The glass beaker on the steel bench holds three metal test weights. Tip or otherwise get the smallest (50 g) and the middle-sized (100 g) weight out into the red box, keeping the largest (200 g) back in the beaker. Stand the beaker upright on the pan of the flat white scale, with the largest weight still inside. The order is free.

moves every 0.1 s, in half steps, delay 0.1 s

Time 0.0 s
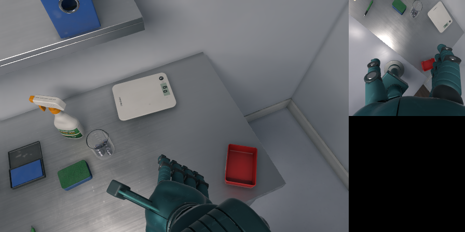C560 R493627272470589535543480588126t500424645i535574647m512574647r488574647l465574647

hold
R493508513500498500500t500503500i500496500m500496500r500496500l500496500
R483520534500496503500t500504500i500495500m500495500r500495500l500495500
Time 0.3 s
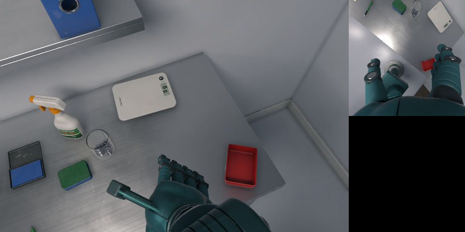C560 R493627273470589535543480588126t500424645i535573647m512573647r488573647l465573647

R471532556498492507500t500504500i500496500m500496500r500496500l500496500
R464540572497490508500t500504500i500497500m500497500r500497500l500497500
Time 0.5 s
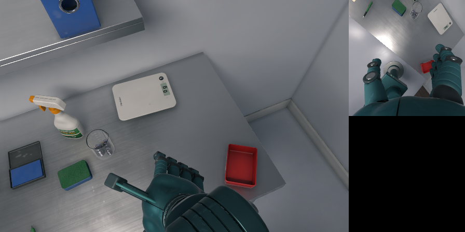C560 R491630277468588534542480589123t500428645i535569647m512569647r488569647l465569647

R459548582496488510500t500504501i500499500m500499500r500499500l500499500
R456550584497486511500t500515504i500494502m500494502r500494502l500494502
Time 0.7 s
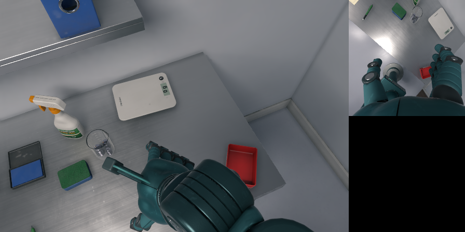C560 R486634285465588532539482591119t500430645i535567647m512567647r488567647l465567647

R458550583498486513500t500501499i500500499m500500499r500500499l500500499
R457550581498486513500t500507501i500498500m500498500r500498500l500498500
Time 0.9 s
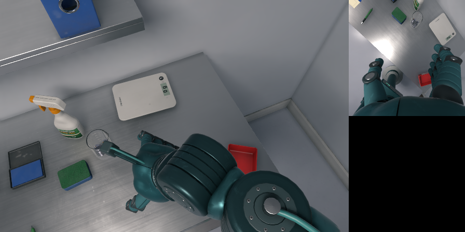C560 R482640293460587529534485593112t500435647i535565648m512565648r488565648l465565648

R455550583497486511500t500516502i500494501m500494501r500494501l500494501
R457550581497486511500t500495498i500502499m500502499r500502499l500502499
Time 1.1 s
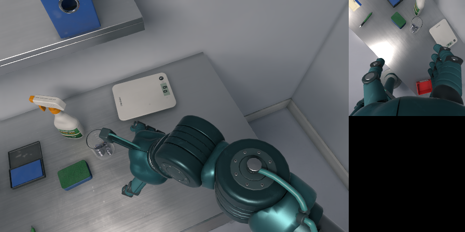C560 R477645302455586526530487594110t500437647i535565647m512565647r488565647l465565647

R457554581497484514500i500503499m500503499r500503499l500503499
R457554581497484514500
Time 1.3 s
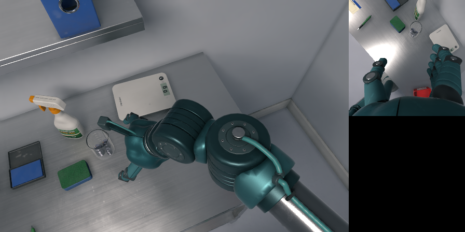C560 R473650310451584523526489596106t500439647i535564647m512564647r488564647l465564647

R455556580497484514500
R455556577497482514500
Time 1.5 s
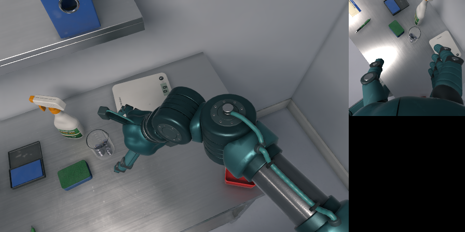C560 R468656318446582519521491597115t500433645i535566647m512566647r488566647l465566647

R455558577496480515500
R457558573497478517500
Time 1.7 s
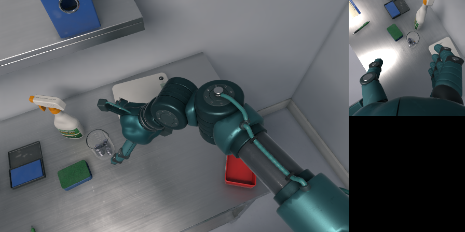C560 R463661326441580514514494599116t500432645i535566647m512566647r488566647l465566647

R457560570496478518500
R457562564494476520500
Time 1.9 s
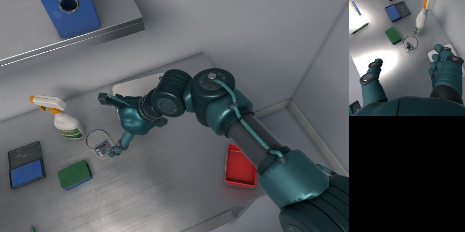C560 R458667334436576508507495600117t500431645i535566647m512566647r488566647l465566647

R458562555494474520500
R463558545495474521500
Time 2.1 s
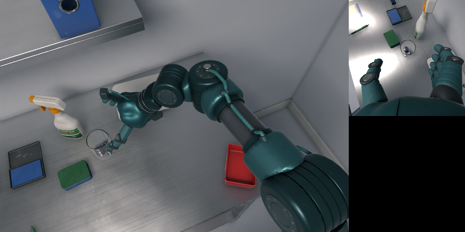C560 R453674340431572500498498600117t500431645i535566647m512566647r488566647l465566647

R468550531495476521500
R476544518494476520500
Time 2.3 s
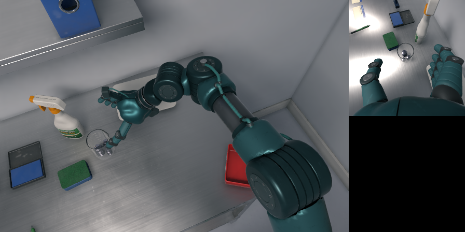C560 R450679344426567493489499599117t500431645i535566647m512566647r488566647l465566647

R486530508494482514500
hold
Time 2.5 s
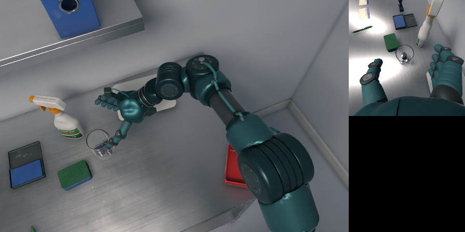C560 R447684345423562485481500598117t500431644i535566647m512566647r488566647l465566647

R497502500500498503500
hold
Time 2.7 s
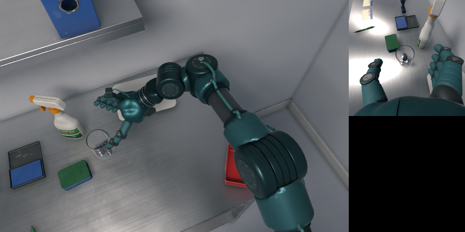C560 R447684345422560483479500598117t500431644i535566647m512566647r488566647l465566647

R500502500
hold
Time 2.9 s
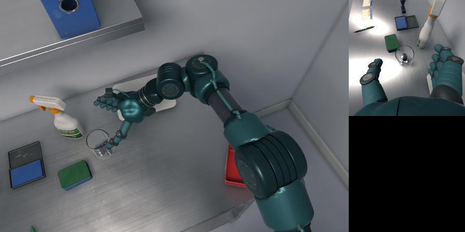C560 R447685345422560483479500598117t500431644i535566647m512566647r488566647l465566647

hold
R487520493498500510500t500503500i500498500m500498500r500498500l500498500
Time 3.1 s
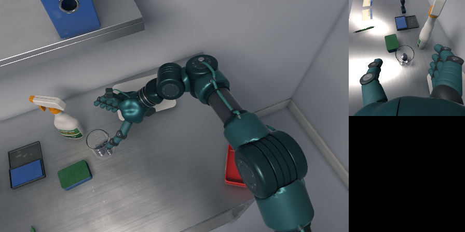C560 R447685345422560483479500598117t500431644i535566647m512566647r488566647l465566647

R472540485496500518500t500506500i500495500m500495500r500495500l500495500
R466552485494500523500t500505500
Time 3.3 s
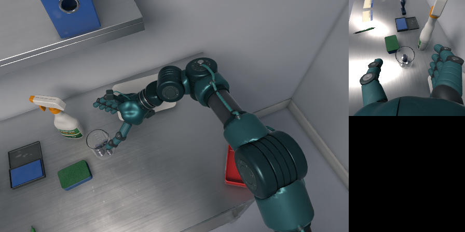C560 R445687344419557483479500598114t500432645i535565647m512565647r488565647l465565647

R468552487495500524500i500495500m500495500r500495500l500495500
R470550490495500524500t500502500i500495500m500495500r500495500l500495500
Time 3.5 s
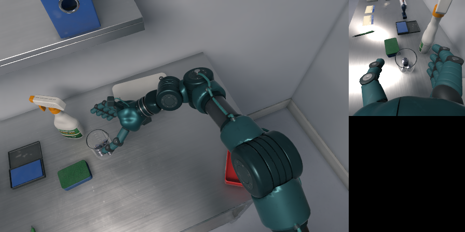C560 R441692343415549481479500598107t500436645i535562647m512562647r488562647l465562647

R472548491495500521500t500502500i500495500m500495500r500495500l500495500
R477540494496500518500t500503500i500495500m500495500r500495500l500495500
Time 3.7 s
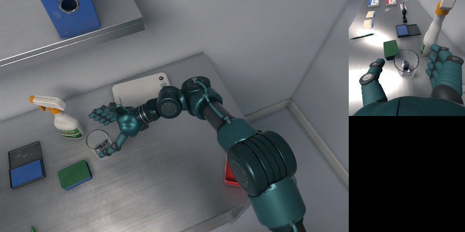C560 R438698342411542481479500598104t500436645i535559647m512559647r488559647l465559647

R482534496497500514500t500503500i500495500m500495500r500495500l500495500
R486526497498502513500t500504500i500495500m500495500r500495500l500495500
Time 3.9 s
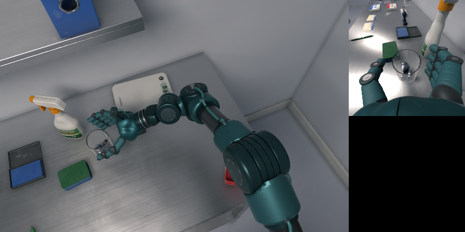C560 R436701341409536480479500598099t500438645i535556647m512556647r488556647l465556647

R490520498498502510500t500504500i500495500m500495500r500495500l500495500
R496510499t500504499i500495500m500495500r500495500l500495500
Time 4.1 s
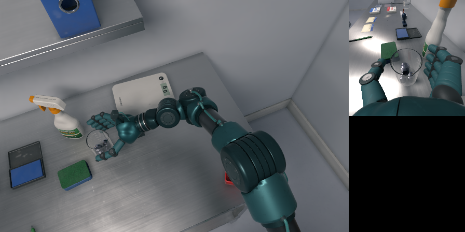C560 R434704341407532480479500598094t500440645i535553647m512553647r488553647l465553647

Rt500505499i500495500m500495500r500495500l500495500
R500500500t500505500i500495500m500495500r500495500l500495500
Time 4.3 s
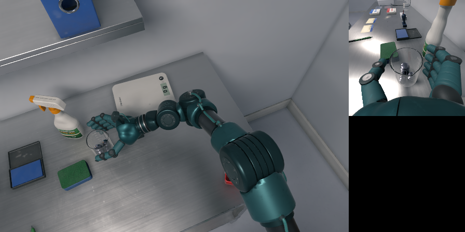C560 R434705341407531480479500598089t500442645i535550647m512550647r488550647l465550647

Rt500505500i500495500m500495500r500495500l500495500
Rt500505500i500495500m500495500r500495500l500495500
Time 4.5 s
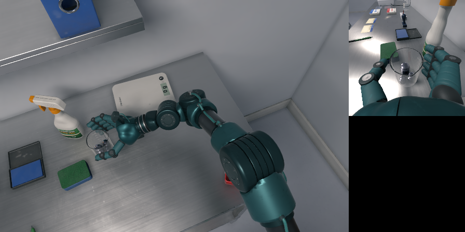C560 R434705341407531480479500598084t500444644i535547647m512547647r488547647l465547647

Rt500506500i500495500m500495500r500495500l500495500
Rt500506500i500495500m500495500r500495500l500495500
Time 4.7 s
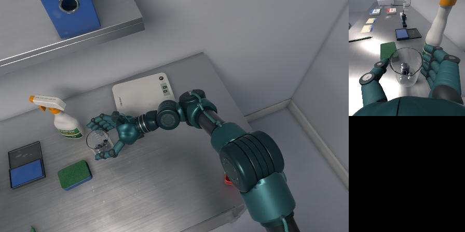C560 R434705341407531480479500598079t500447644i535544647m512544647r488544647l465544647

Rt500506500i500495500m500495500r500495500l500495500
Rt500506500i500495500m500495500r500495500l500495500
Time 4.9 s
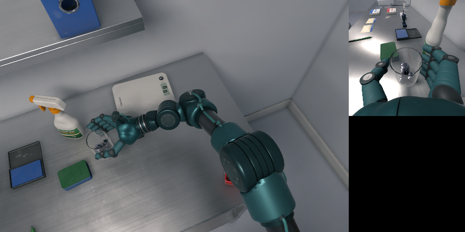C560 R434705341407531480479500598073t500450645i535541647m512541647r488541647l465541647

Rt500505500i500495500m500495500r500495500l500495500
Rt500505500i500495500m500495500r500495500l500495500
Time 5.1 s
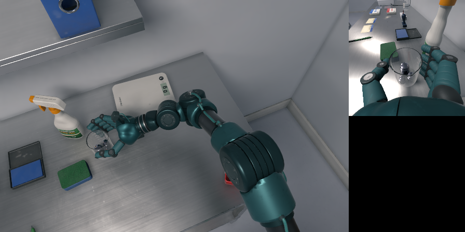C560 R434705341407531480479500598068t500452644i535538647m512539647r488539647l465539647

Rt500505500i500495500m500495500r500495500l500495500
Rt500499500i500495500m500501500r500501500l500501500
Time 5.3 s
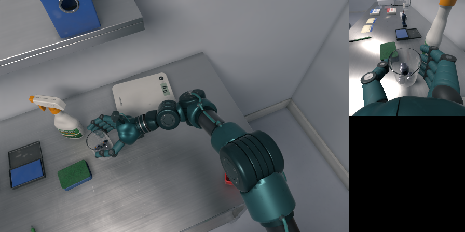C560 R434705341407531480479500598065t500453645i535535647m512537647r488537647l465537647

Ri500495500m500501500r500501500l500501500
Ri500495500
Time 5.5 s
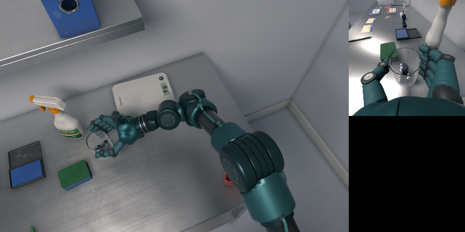C560 R434705341407531480479500598066t500453645i535533647m512537647r488537647l465537647

Ri500495500
Ri500495500
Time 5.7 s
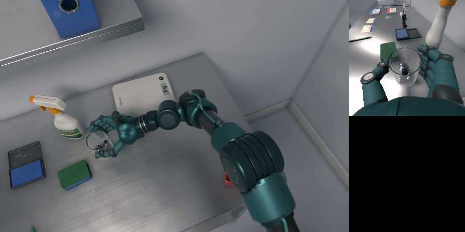C560 R434705341407531480479500598067t500452645i535530647m512538647r488538647l465537647

Ri500495500
Ri500495500
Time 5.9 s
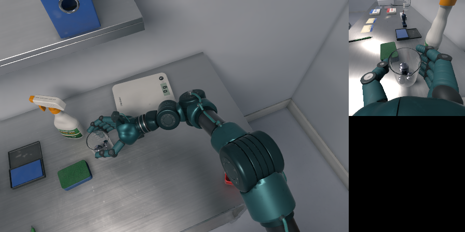C560 R434705341407531480479500598067t500452645i535527647m512538647r488538647l465537647

Ri500495500
Ri500495500
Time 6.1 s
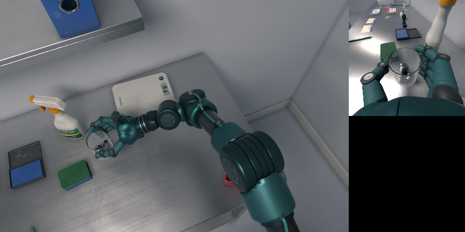C560 R434705341407531480479500598067t500452645i535524647m512538647r488538647l465537647

Ri500495500
Ri500495500
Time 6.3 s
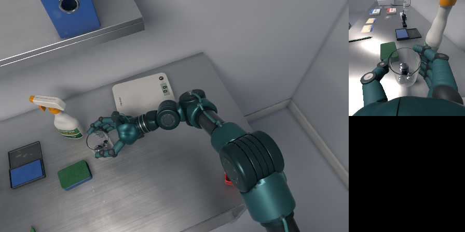C560 R434705341407531480479500598067t500452645i535521647m512538647r488538647l465537647

Ri500495500
Ri500495500
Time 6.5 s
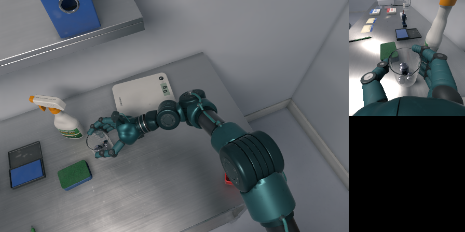C560 R434705341407531480479500598067t500452645i535518647m512538647r488538647l465537647

Ri500495500
Ri500495500
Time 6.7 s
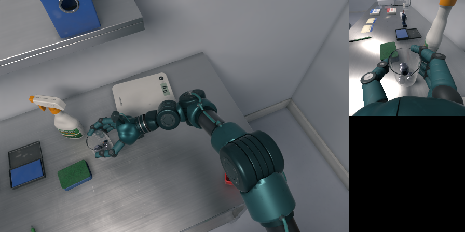C560 R434705341407531480479500598067t500452645i535515647m512538647r488538647l465537647

Ri500495500
Ri500495500
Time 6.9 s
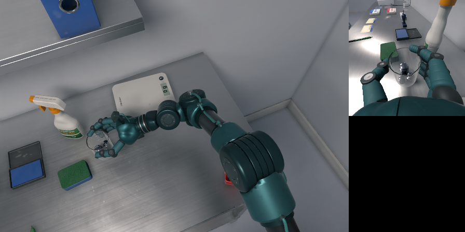C560 R434705341407531480479500598067t500452645i535512647m512538647r488538647l465537647

Ri500495500
Ri500495500
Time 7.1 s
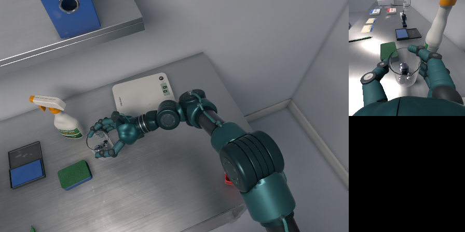C560 R434705341407531480479500598067t500452645i535509647m512538647r488538647l465537647

Rt500507500i500498499m500497500r500497500l500497500
Rt500520498i500495497m500492499r500492499l500492499
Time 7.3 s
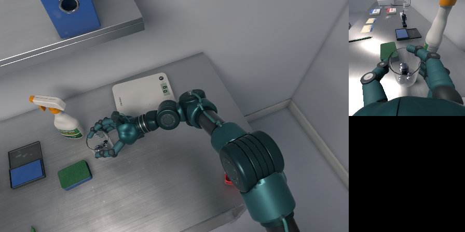C560 R434705341407531480479500598067t500452645i535506647m512538647r488538647l465537647

Rt500532494i500491495m500487498r500487498l500487498
Rt500534492i500491495m500486497r500486497l500486497
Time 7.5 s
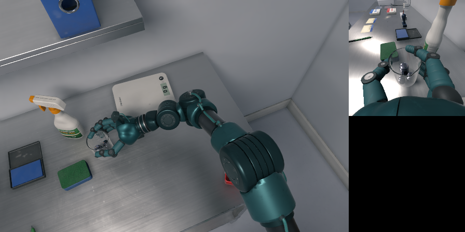C560 R434705341407531480479500598063t500456644i535504645m512537647r488537647l465536647

Rt500534492i500492497m500483497r500483497l500483497
Rr500482497
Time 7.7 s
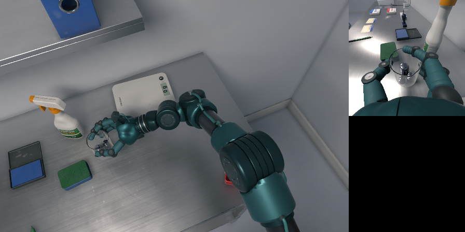C560 R434705341407531480479500598061t500457644i535498642m512537647r488537647l465536647

Rt500533492
hold
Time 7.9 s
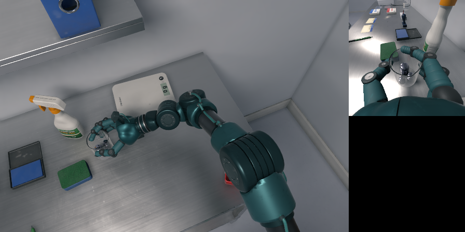C560 R434705341407531480479500598061t500457644i535495641m512537647r488537647l465536647

hold
hold
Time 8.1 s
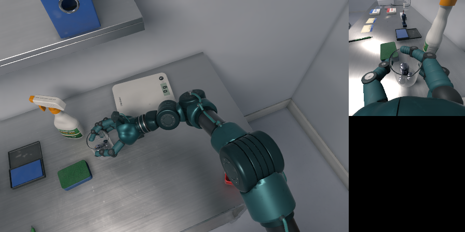C560 R434705341407531481479500598061t500457644i535494641m512537647r488537647l465536647

R503480500503508494500
R507462499507518487500
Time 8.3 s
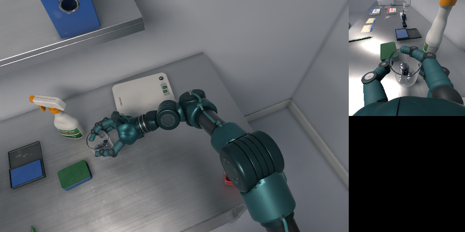C560 R434705341407532481480500598061t500457644i535494641m512537647r488537647l465536647

R513448496512524480500
R521454496513524473500
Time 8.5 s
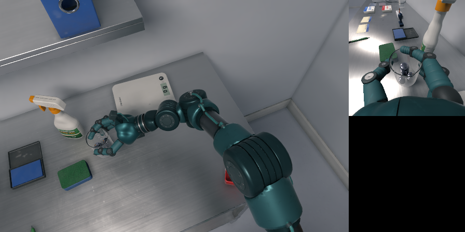C560 R435700341408537489487497599061t500457644i535494641m512537647r488537647l465536647

R528456495516522471500
R537460495517522469500
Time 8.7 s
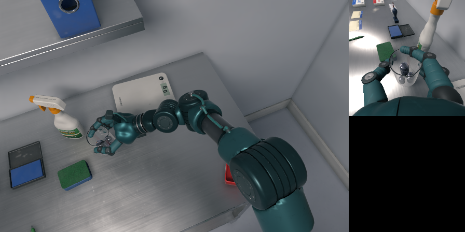C560 R437696341411546499495493600061t500457644i535494641m512537647r488537647l465536647

R541466493519520471500
R550470494520520472500
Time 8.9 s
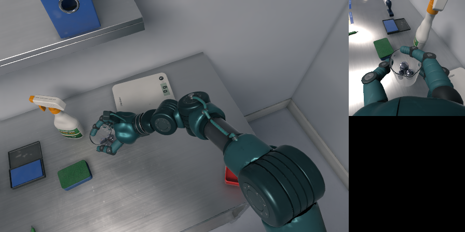C560 R441693340417555508502487599061t500457644i535494641m512537647r488537647l465536647

R557476492524518476500
R564476494530516485500
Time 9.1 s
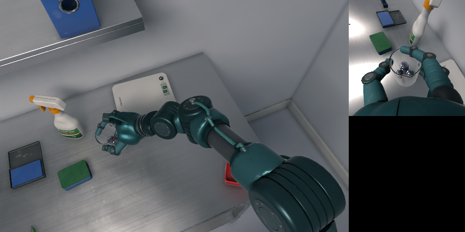C560 R447690340423561518507479598061t500457644i535494641m512537647r488537647l465536647

R572482494534514495500
R579488493537512500500
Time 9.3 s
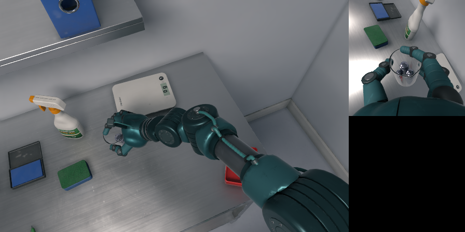C560 R454688340427561529511468594061t500457644i535494641m512537647r488537647l465536647

R585492493537508503500
R586494494535506505500
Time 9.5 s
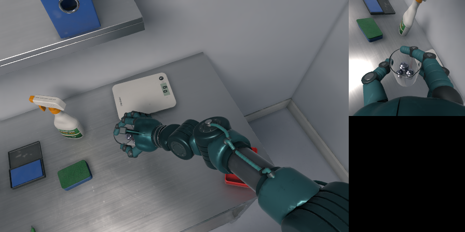C560 R462687339427556540515456589061t500457644i535494641m512537647r488537647l465536647

R592496494535506499500
R593496493534508492500
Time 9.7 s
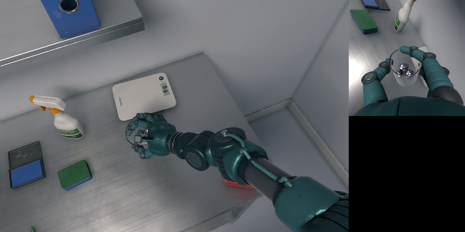C560 R472687339427549548517446582061t500457644i535494641m512537647r488537647l465536647

R596496493533508488500
R598498494531508483500
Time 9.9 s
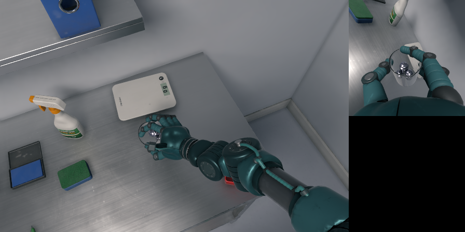C560 R482686338430545556518435574061t500457644i535494641m512537647r488537647l465536647

R595500494529508481500
R596500493526508478500
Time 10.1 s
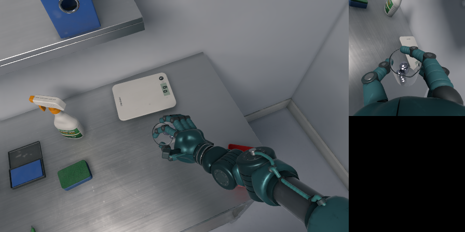C560 R492686338434542562516426566061t500457644i535494641m512537647r488537647l465536647

R596500493523508475500
R598500491519510471500
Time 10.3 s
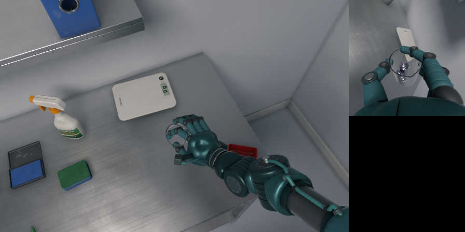C560 R502686337439541568511420559061t500457644i535494641m512537647r488537647l465536647

R596502493512512469500
R596502493507514468500
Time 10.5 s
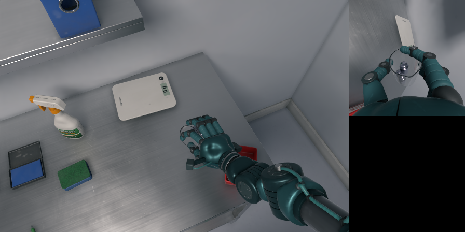C560 R512687336446543573505415553061t500457644i535494641m512537647r488537647l465536647

R595504491502516467500
R593504490498518469500
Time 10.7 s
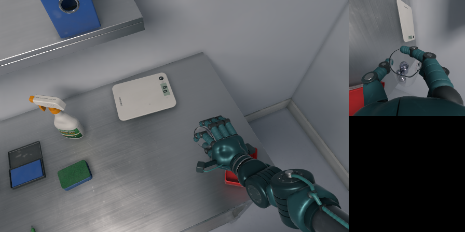C560 R522687336455547576498414551061t500457644i535494641m512537647r488537647l465536647

R593506490493520470500
R591508490490520470500
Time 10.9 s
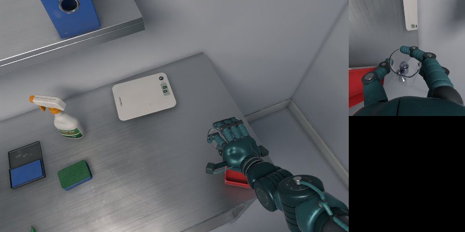C560 R532688335465552578492415553061t500457644i535494641m512536647r488537647l465536647

R586510491488520467500
R581512491485520467500
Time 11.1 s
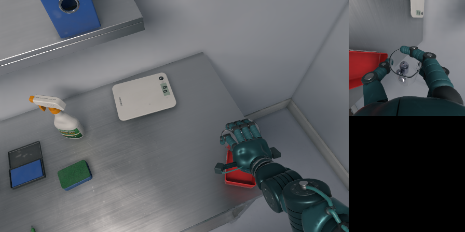C560 R542689334476558578487419557061t500457644i535494641m512536647r488537647l465536647

R571516492485520467500
R560520492485518467500
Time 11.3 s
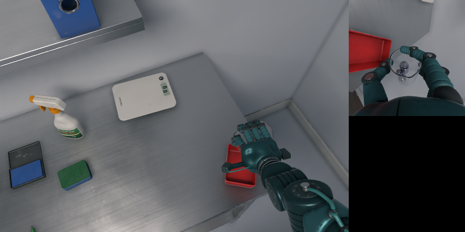C560 R551691333488564576482424562061t500457644i535494641m512536647r488537647l465536647

R541524493486516469500
R526526492488514470500
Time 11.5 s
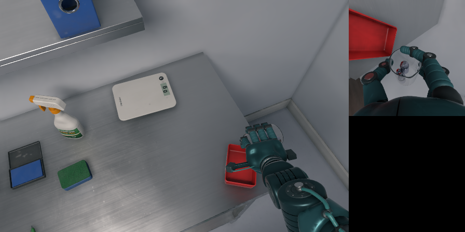C560 R557693332500569573478429567061t500457644i535494641m512536647r488537647l465536647

R511518494492510480500
hold
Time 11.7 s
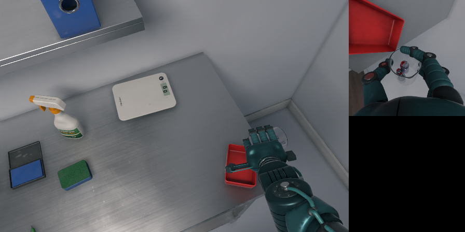C560 R559696331509571570474434571061t500457644i535494641m512536647r488537647l465536647

R500498500499502496500
hold
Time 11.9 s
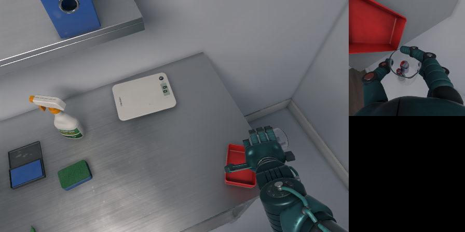C560 R559697331511572569474435571061t500457644i535494641m512536647r488537647l465536647

hold
hold
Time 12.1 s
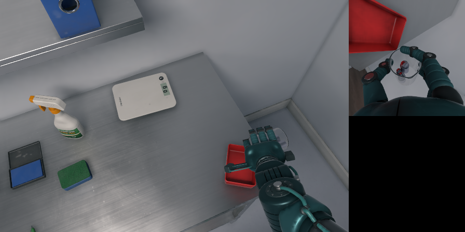C560 R559697331512572569474435572061t500457644i535494641m512536647r488537647l465536647

R499506496493508493500
R500512492485518490500
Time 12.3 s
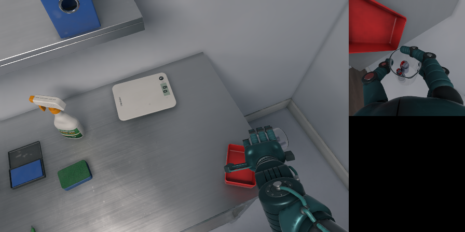C560 R559697331512572568474436572061t500457644i535494641m512536647r488537647l465536647

R500514492480522488500
R500512492482522487500
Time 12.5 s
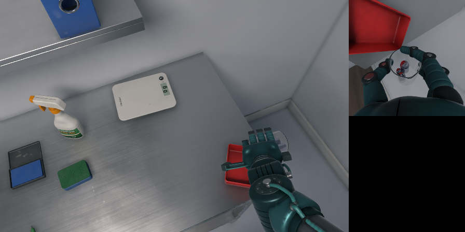C560 R560698330520576562477442578061t500457644i535494641m512536647r488537647l465536647

R496514493490514479500
R490514496499506470500
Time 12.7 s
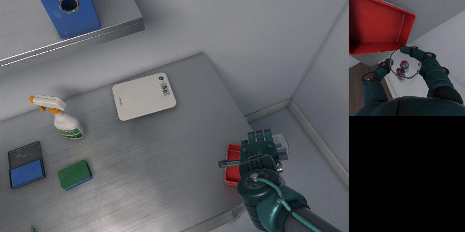C560 R560700329527578556481448583061t500457644i535494641m512536647r488537647l465536647

R482514496506502452500
R476510495511500436500
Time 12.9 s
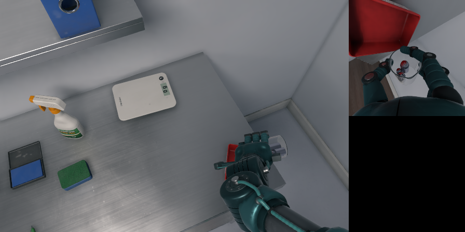C560 R559701329537574556476450583061t500457644i535494641m512536647r488537647l465536647

R476502495511498448500
R486496497506500469500
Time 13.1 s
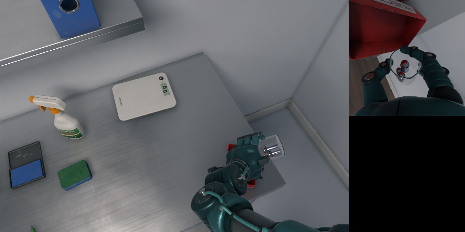C560 R556702328552562559464453581061t500457644i535494641m512536647r488537647l465536647

hold
R497498500500500494500
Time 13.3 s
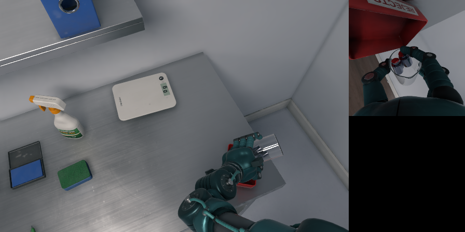C560 R555702328557557560461455580061t500457644i535494641m512536647r488537647l465536647

hold
R500500500501500499500
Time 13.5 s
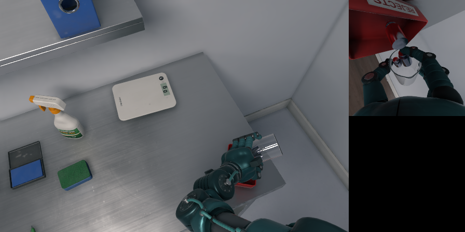C560 R555702328557556560460455580061t500457644i535494641m512536647r488537647l465536647

hold
hold
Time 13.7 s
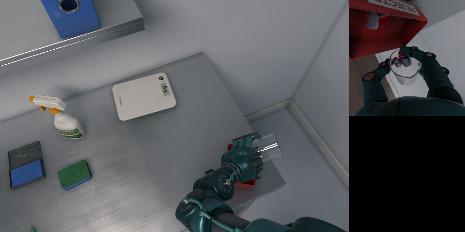C560 R555702328557556560460455580061t500457644i535494641m512536647r488537647l465536647

hold
hold
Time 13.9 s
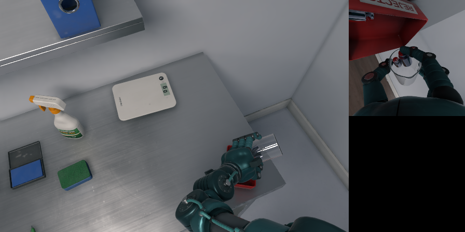C560 R555702328557556560460455580061t500457644i535494641m512536647r488537647l465536647

hold
hold
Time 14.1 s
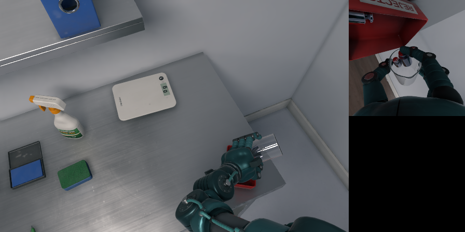C560 R555702328557556560460455580061t500457644i535494641m512536647r488537647l465536647

hold
hold
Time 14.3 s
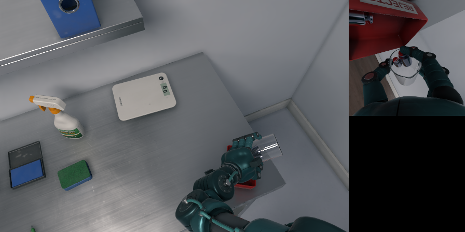C560 R555702328557556560460455580061t500457644i535494641m512536647r488537647l465536647

hold
R492500497502500484500
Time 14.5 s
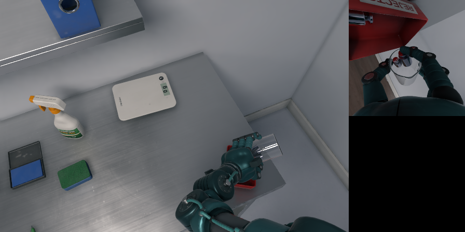C560 R555702328557556560460455580061t500457644i535494641m512536647r488537647l465536647

R483502497505500470500
R477504497506500460500
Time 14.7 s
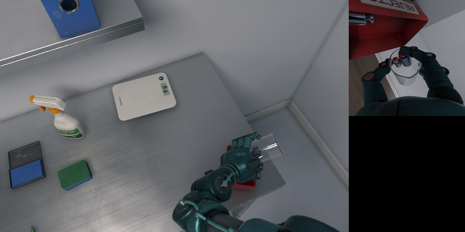C560 R554702328561551561457457579061t500457644i535494641m512536647r488537647l465536647

R480502497506500463500
R486502497505500476500
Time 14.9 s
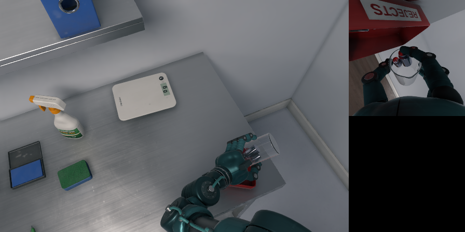C560 R553702327567541562452461579061t500457644i535494641m512536647r488537647l465536647

hold
hold
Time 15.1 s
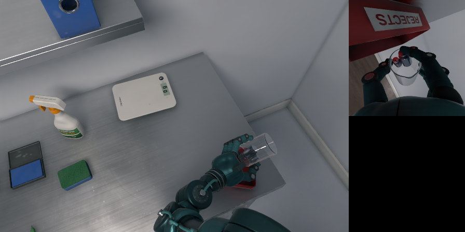C560 R551702327570536562449464578061t500457644i535494641m512536647r488537647l465536647

hold
Rt500530493i500502501m500485497r500483497
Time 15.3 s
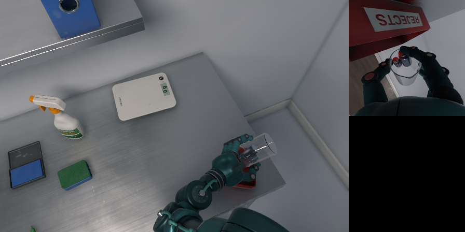C560 R551702327570535562449463578061t500457644i535494641m512536647r488537647l465536647

Rt500527495i500503502m500486498r500484498l500485497
Rt500526495i500504502r500485498
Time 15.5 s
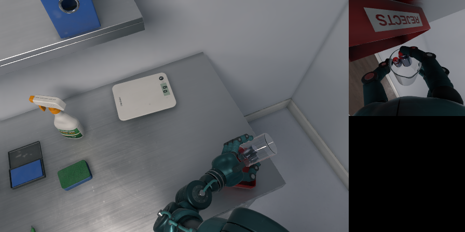C560 R551702327570535562449464578061t500457644i535494641m512536647r488537647l465536647

Rt500525496i500503502m500487498l500486497
Rt500524496i500501501r500486498
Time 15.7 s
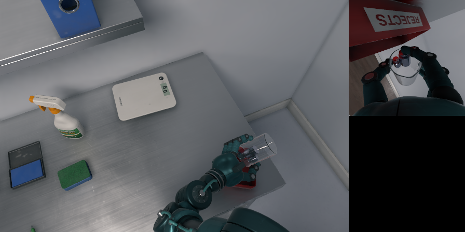C560 R551702327570535562449464578061t500457644i535496642m512536647r488537647l465536647

Rt500523496m500488498l500487497
hold
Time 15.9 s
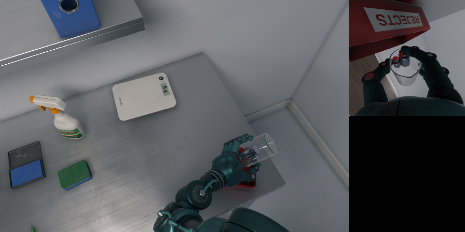C560 R551702327570535562449463578061t500457644i535496642m512536647r488537647l465536647

Rt500522497r500487498l500487498
hold
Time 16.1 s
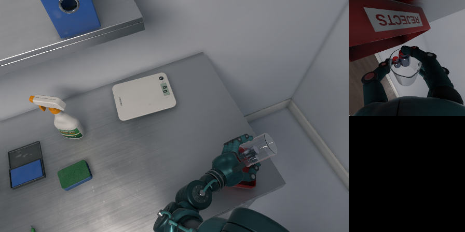C560 R551702327570535562449463578061t500457644i535496642m512536647r488537647l465536646

R499498501493500498500t500520497m500489498r500488498l500488498
R499498504482502498500t500518498i500502501m500490499r500489499l500489499
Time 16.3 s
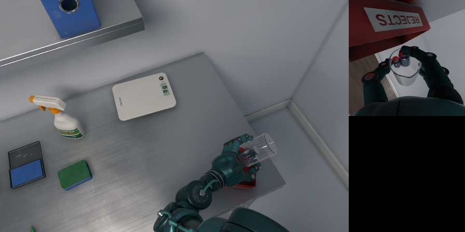C560 R551702327570536562449464578061t500457644i535496642m512536647r488537647l465536647

R498496507472504497500t500517498
R500496508469504497500t500516499m500491499r500490499l500490499
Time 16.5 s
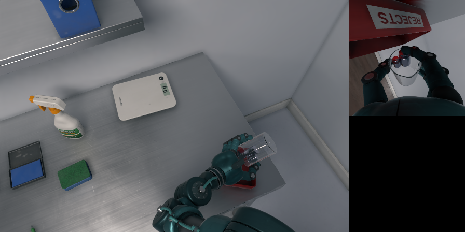C560 R551702328571540558450471581062t500456644i535496642m512536647r488537647l465536647

R500498508469504497500
R500498508469504497500t500515498l500491498
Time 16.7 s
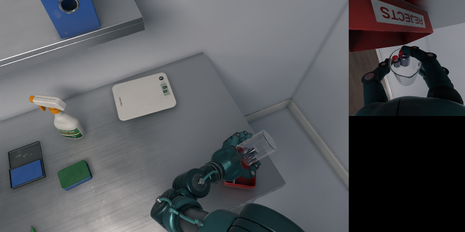C560 R551702328572545552450481585062t500456644i535497642m512536647r488537647l465536647

R498498507476504498500m500492498r500491499
R500498503
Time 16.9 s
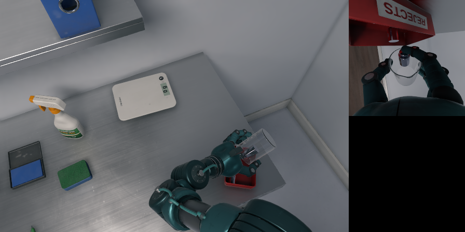C560 R551702329573550546451491587062t500456645i535497643m512536647r488537647l465536647

R500498500497500500500
hold
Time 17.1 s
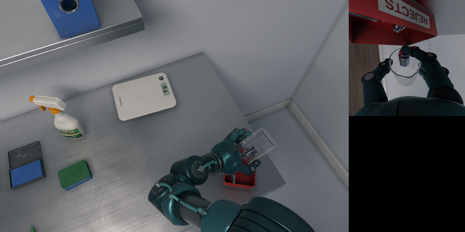C560 R551702329574551544452493588062t500456644i535497643m512536647r488537647l465536647

hold
hold
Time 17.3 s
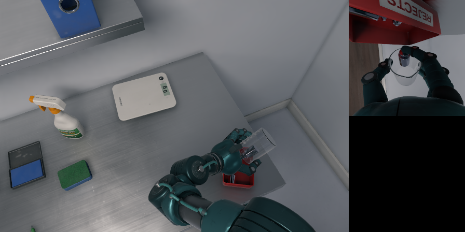C560 R551702329573551544452493587062t500456644i535497643m512536647r488537647l465536646

hold
Rt500515499i500500499m500493499l500492499
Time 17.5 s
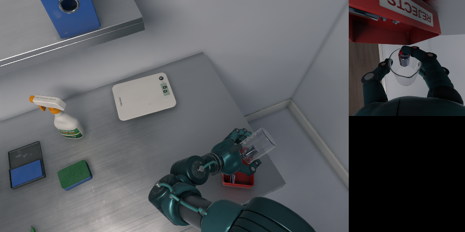C560 R551702329573551544452493587062t500456644i535497643m512536647r488537647l465536646

R500496497499500501500t500518498i500499499m500492499r500490499l500491499
R503474486494506511500t500526496i500496498m500488498r500487498l500487498
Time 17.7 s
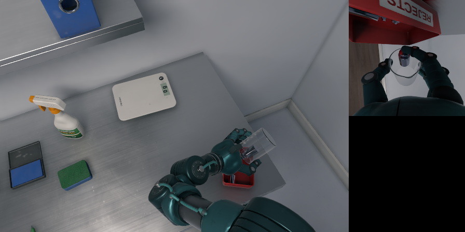C560 R551702329573552544452493587062t500456644i535497642m512536647r488537647l465536647

R507452476490512524500t500527495
R507444473488516534500r500486498
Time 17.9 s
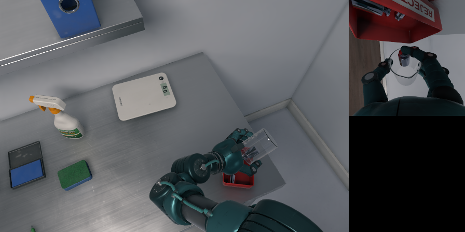C560 R552699327572557541455493589061t500456644i535495641m512536647r488537647l465536647

R503450477488516534500i500499500m500487498l500486498
R497456483488516534500
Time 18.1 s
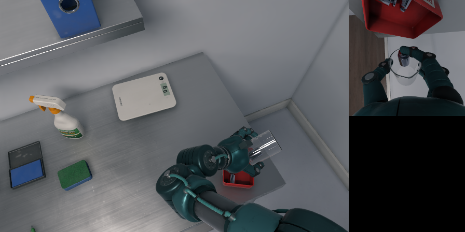C560 R552693325566567534461492592061t500457644i535494641m512536647r488537647l465536647

R492460489488516534500
R485464496490516535500
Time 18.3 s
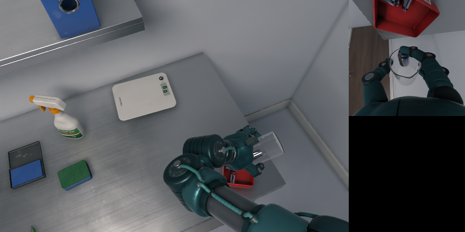C560 R552689323559576528467491594061t500457644i535494641m512536647r488537647l465536647

R479470501492516535500
R476474507492516535500
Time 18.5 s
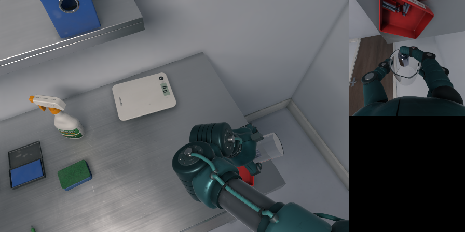C560 R550686322550584522474491596061t500457644i535494641m512536647r488537647l465536647

R470478512492516535500
R464484518495514535500
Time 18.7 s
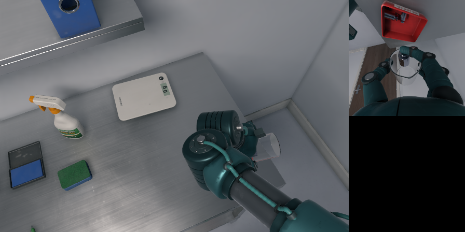C560 R547684323540590517480491598061t500457644i535494641m512536647r488537647l465536647

R459488524497514537500i500503501
R454490528497516537500
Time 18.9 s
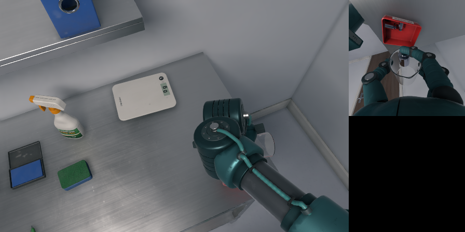C560 R543682325530595514487490599061t500457644i535494641m512536647r488537647l465536647

R451492533498516535500
R446496539500516537500
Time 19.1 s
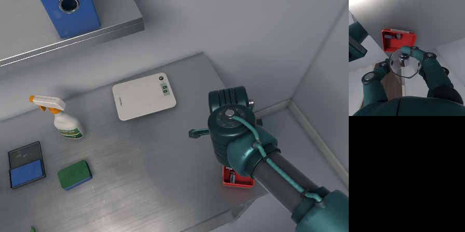C560 R538682328518598511494490599061t500457644i535496642m512536647r488537647l465536647

R444498543501516538500
R440500547501514538500
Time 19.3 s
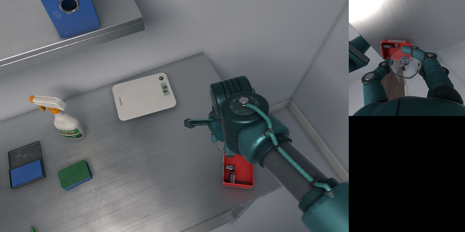C560 R532681332507599510501490599061t500457644i535496642m512536647r488537647l465536647

R437502550502514537500
R436506551502514537500
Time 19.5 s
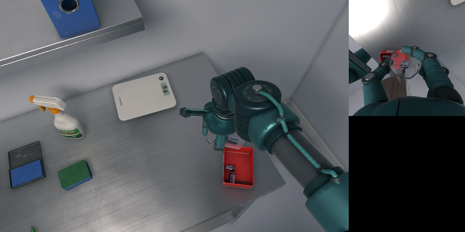C560 R525681337494599510507490599061t500457644i535496642m512536647r488537647l465536647

R433508554502516537500
R431510559504516535500
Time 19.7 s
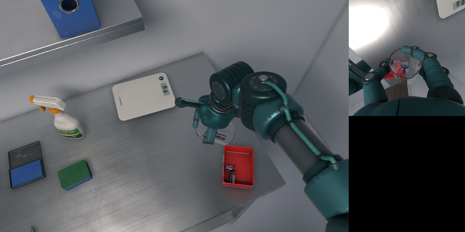C560 R518682342483598512513490599061t500457644i535497642m512536647r488537647l465536647

R431510559505514534500
R430510563507514535500
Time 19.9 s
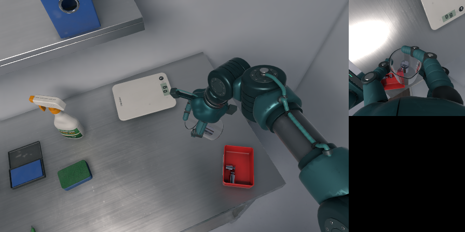C560 R511683348472595515520491598061t500457644i535497642m512536647r488537647l465536647

R428512561507514535500
R428514564508514534500
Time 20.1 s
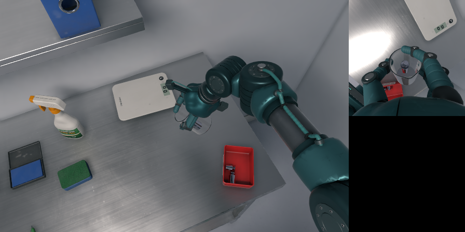C560 R504684355461590518526492596061t500457644i535497642m512536647r488537647l465536647

R430514563509514533500
R430514566511516534500
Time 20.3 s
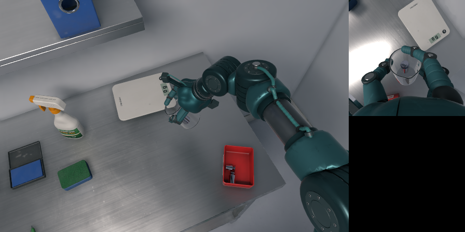C560 R496685361452585523531492595061t500457644i535497642m512536647r488537647l465536647

R431514564511516534500
R433516563512514533500
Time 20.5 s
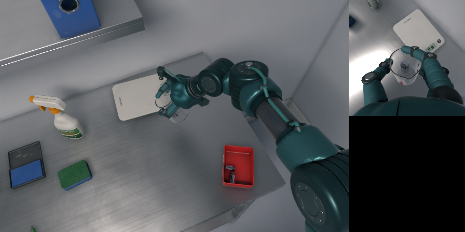C560 R489686368444578528537493593061t500457644i535497642m512536647r488537647l465536647

R433518563512514533500
R434518561514516534500
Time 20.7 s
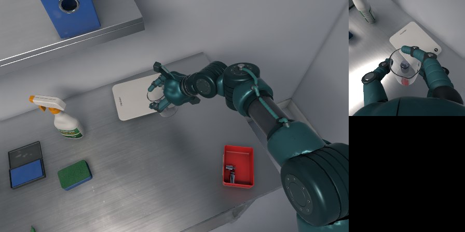C560 R482687374437570534542494590061t500457644i535497642m512536647r488537647l465536647

R437522559515516533500
R440522556517516531500
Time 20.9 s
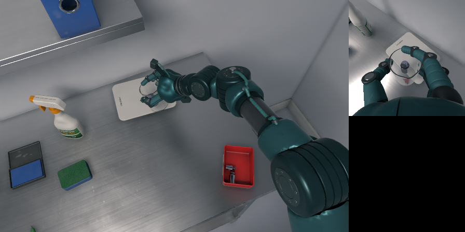C560 R475689381432561540548495588061t500457644i535497642m512536647r488537647l465536647

R444524554517516531500
R451526547515514530500
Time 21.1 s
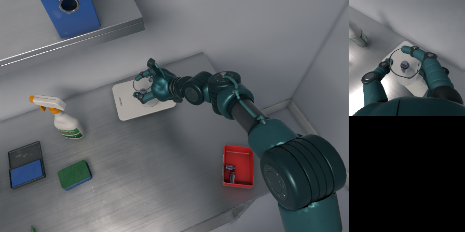C560 R469691387428551547553496585061t500457644i535497642m512536647r488537647l465536647

R460530539512512524500
R471532528508508514500
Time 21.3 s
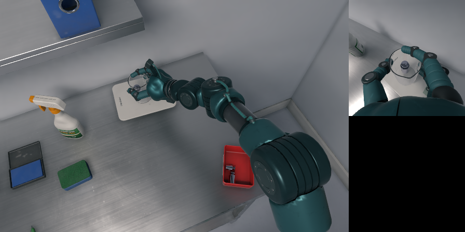C560 R465694391426542553557498582061t500457644i535497642m512536647r488537647l465536647

R481530515
R493524507
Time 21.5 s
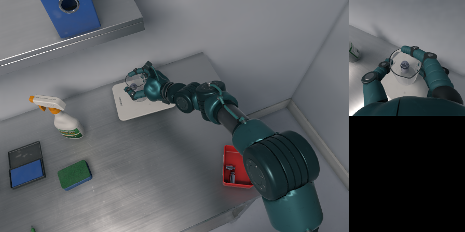C560 R462697394426538555559498581061t500457644i535497642m512536647r488537647l465536647

R497516503
R500510500
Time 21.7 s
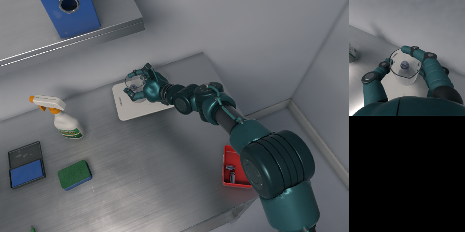C560 R461699395426537555559498581061t500457644i535497642m512536647r488537647l465536647

hold
hold
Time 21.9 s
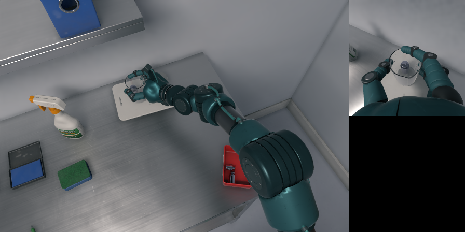C560 R461700395426537555559498581061t500457644i535497642m512536647r488537647l465536647

R500502500t500514499m500494499r500493499l500493499
Rt500499500m500499500r500499500l500499500
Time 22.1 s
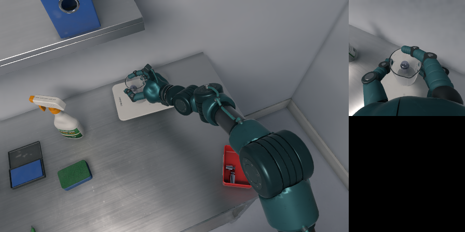C560 R461700395426537555559498581061t500457644i535497642m512536647r488537647l465536647

Ri500501500m500501500r500501500l500501500
hold
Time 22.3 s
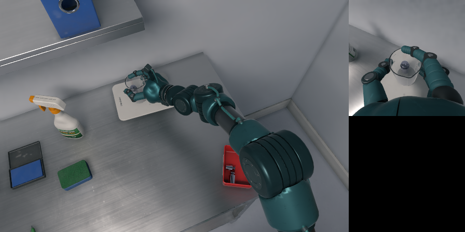C560 R461700395426537555559498581064t500455644i535497642m512537647r488538647l465537647

Rt500499500i500502500m500501500r500501500l500501500
Ri500502500m500501500r500501500l500501500
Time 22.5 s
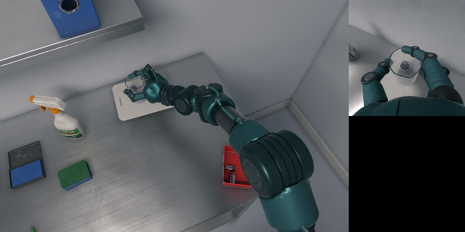C560 R461700395426537555559498581065t500455644i535497642m512537647r488539647l465538647

Rt500495500i500506501m500505500r500505500l500505500
Rt500491500i500516503m500509500r500508500l500508500
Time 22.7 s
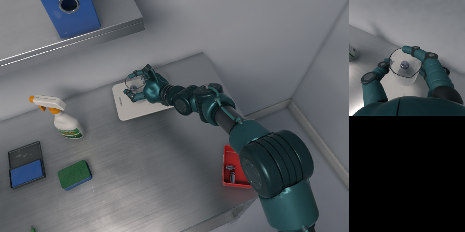C560 R461700395426537555559498581066t500454644i535499642m512538647r488539647l465538647

Rt500489500i500519503m500510500r500510500l500510500
Rt500489500i500523503m500510500r500511500l500510500
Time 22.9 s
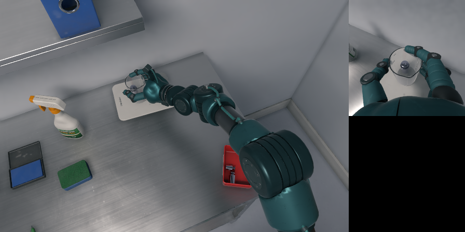C560 R461700395426537555559498581076t500450645i535507644m512544647r488544647l465543647

Rt500488500i500524503m500510500r500511500l500511500
Rt500490500i500526502m500508500r500508500
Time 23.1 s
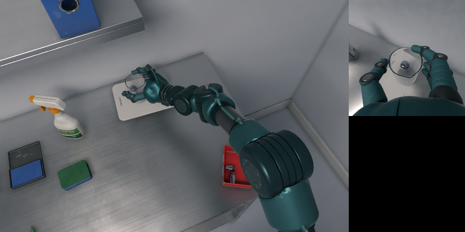C560 R461700395426537555559498581088t500444645i535521646m512550647r488551647l465550647

Rt500494499i500523500l500505499
Rt500499499i500519499r500500499
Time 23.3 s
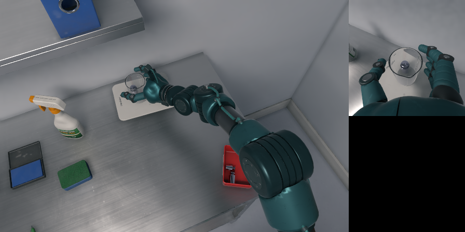C560 R461700395426537555559498581099t500438645i535537648m512555647r488556647l465555647

Rt500501500i500515500r500499500
Rt500502500i500510500
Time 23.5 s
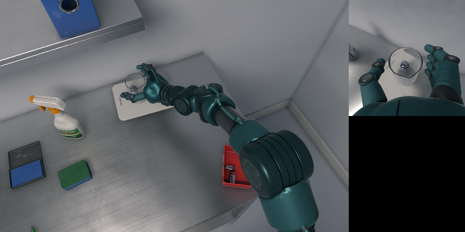C560 R461700395426537555559498581099t500438644i535548647m512556647r488556647l465556646

Rt500502500
Rt500502500
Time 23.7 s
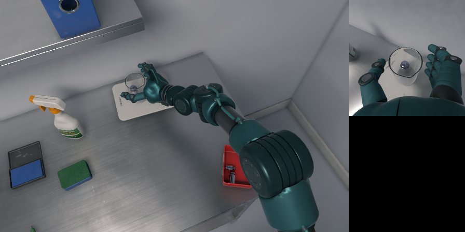C560 R461700395426537555559498581098t500439644i535554647m512556647r488556647l465556646

R503488497497500497500t500502500
R509470492493500490500
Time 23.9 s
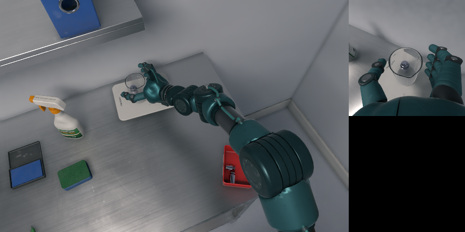C560 R461700395426538555559498581097t500440644i535555647m512556647r488556647l465556646

R517450486488500481500
R524438482483500477500
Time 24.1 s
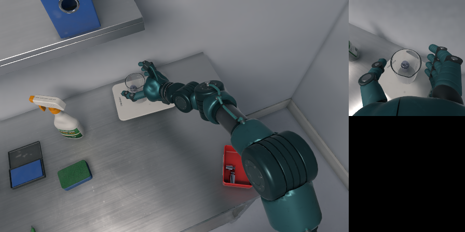C560 R463697394427542554559498581096t500441644i535555647m512556647r488556647l465556646

R530428479481500474500
R534424475479502473500
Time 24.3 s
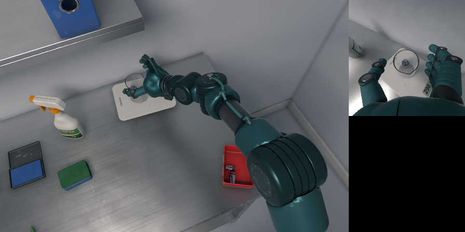C560 R465690392431552551559498581096t500441644i535555647m512556647r488556647l465556646

R539422471481502471500
R543422469481500471500
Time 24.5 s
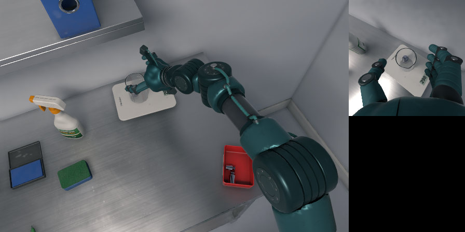C560 R469682389437562548559498581096t500441644i535555647m512556647r488556647l465556646

R537440475485500479500
R519470488492500489500
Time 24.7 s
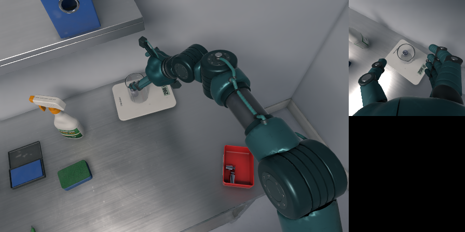C560 R474674386443570543559498581096t500441644i535555647m512556647r488556647l465556646

hold
hold
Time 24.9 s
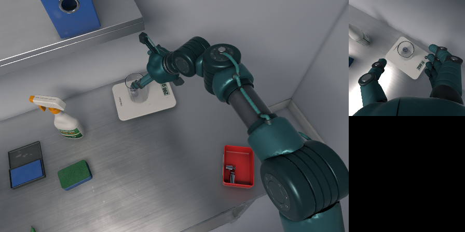C560 R475672384446573542559498581096t500441644i535555647m512556647r488556647l465556646

hold
hold
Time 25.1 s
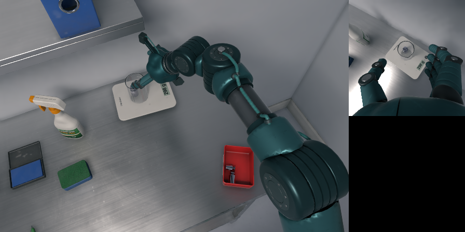C560 R475672384446573542559498581096t500441644i535555647m512556647r488556647l465556646

hold
hold
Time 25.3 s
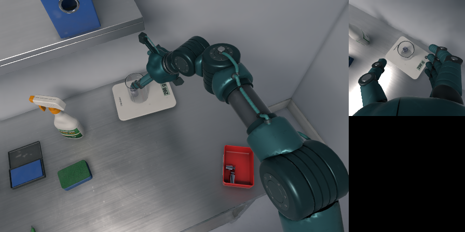C560 R475672384446573542559498581096t500441644i535555647m512556647r488556647l465556646

hold
hold
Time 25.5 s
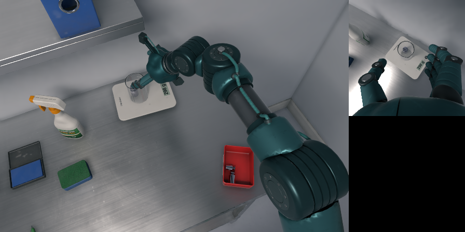C560 R475672384446573542559498581096t500441644i535555647m512556647r488556647l465556646

hold
hold
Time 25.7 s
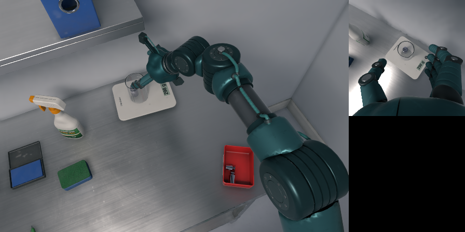C560 R475672385446573542559498581096t500441644i535555647m512556647r488556647l465556646

hold
hold
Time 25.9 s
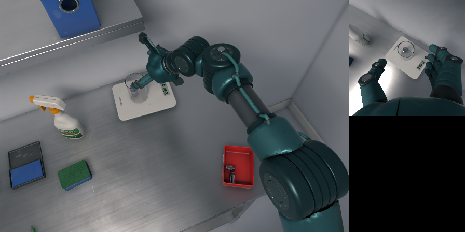C560 R475672385446573542559498581096t500441644i535555647m512556647r488556647l465556646

hold
hold
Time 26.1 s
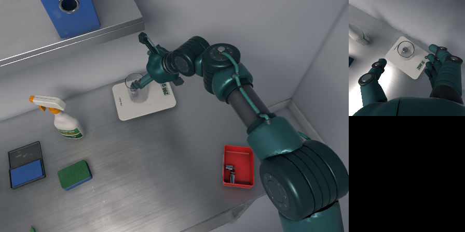C560 R475672385446573542559498581096t500441644i535555647m512556647r488556647l465556646

hold
hold
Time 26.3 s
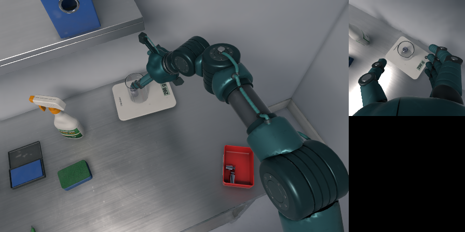C560 R475672385446573542559498581096t500441644i535555647m512556647r488556647l465556646

hold
hold
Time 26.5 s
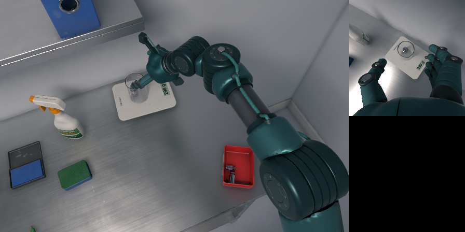C560 R475672385446573542559498581096t500441644i535555647m512556647r488556647l465556646

done
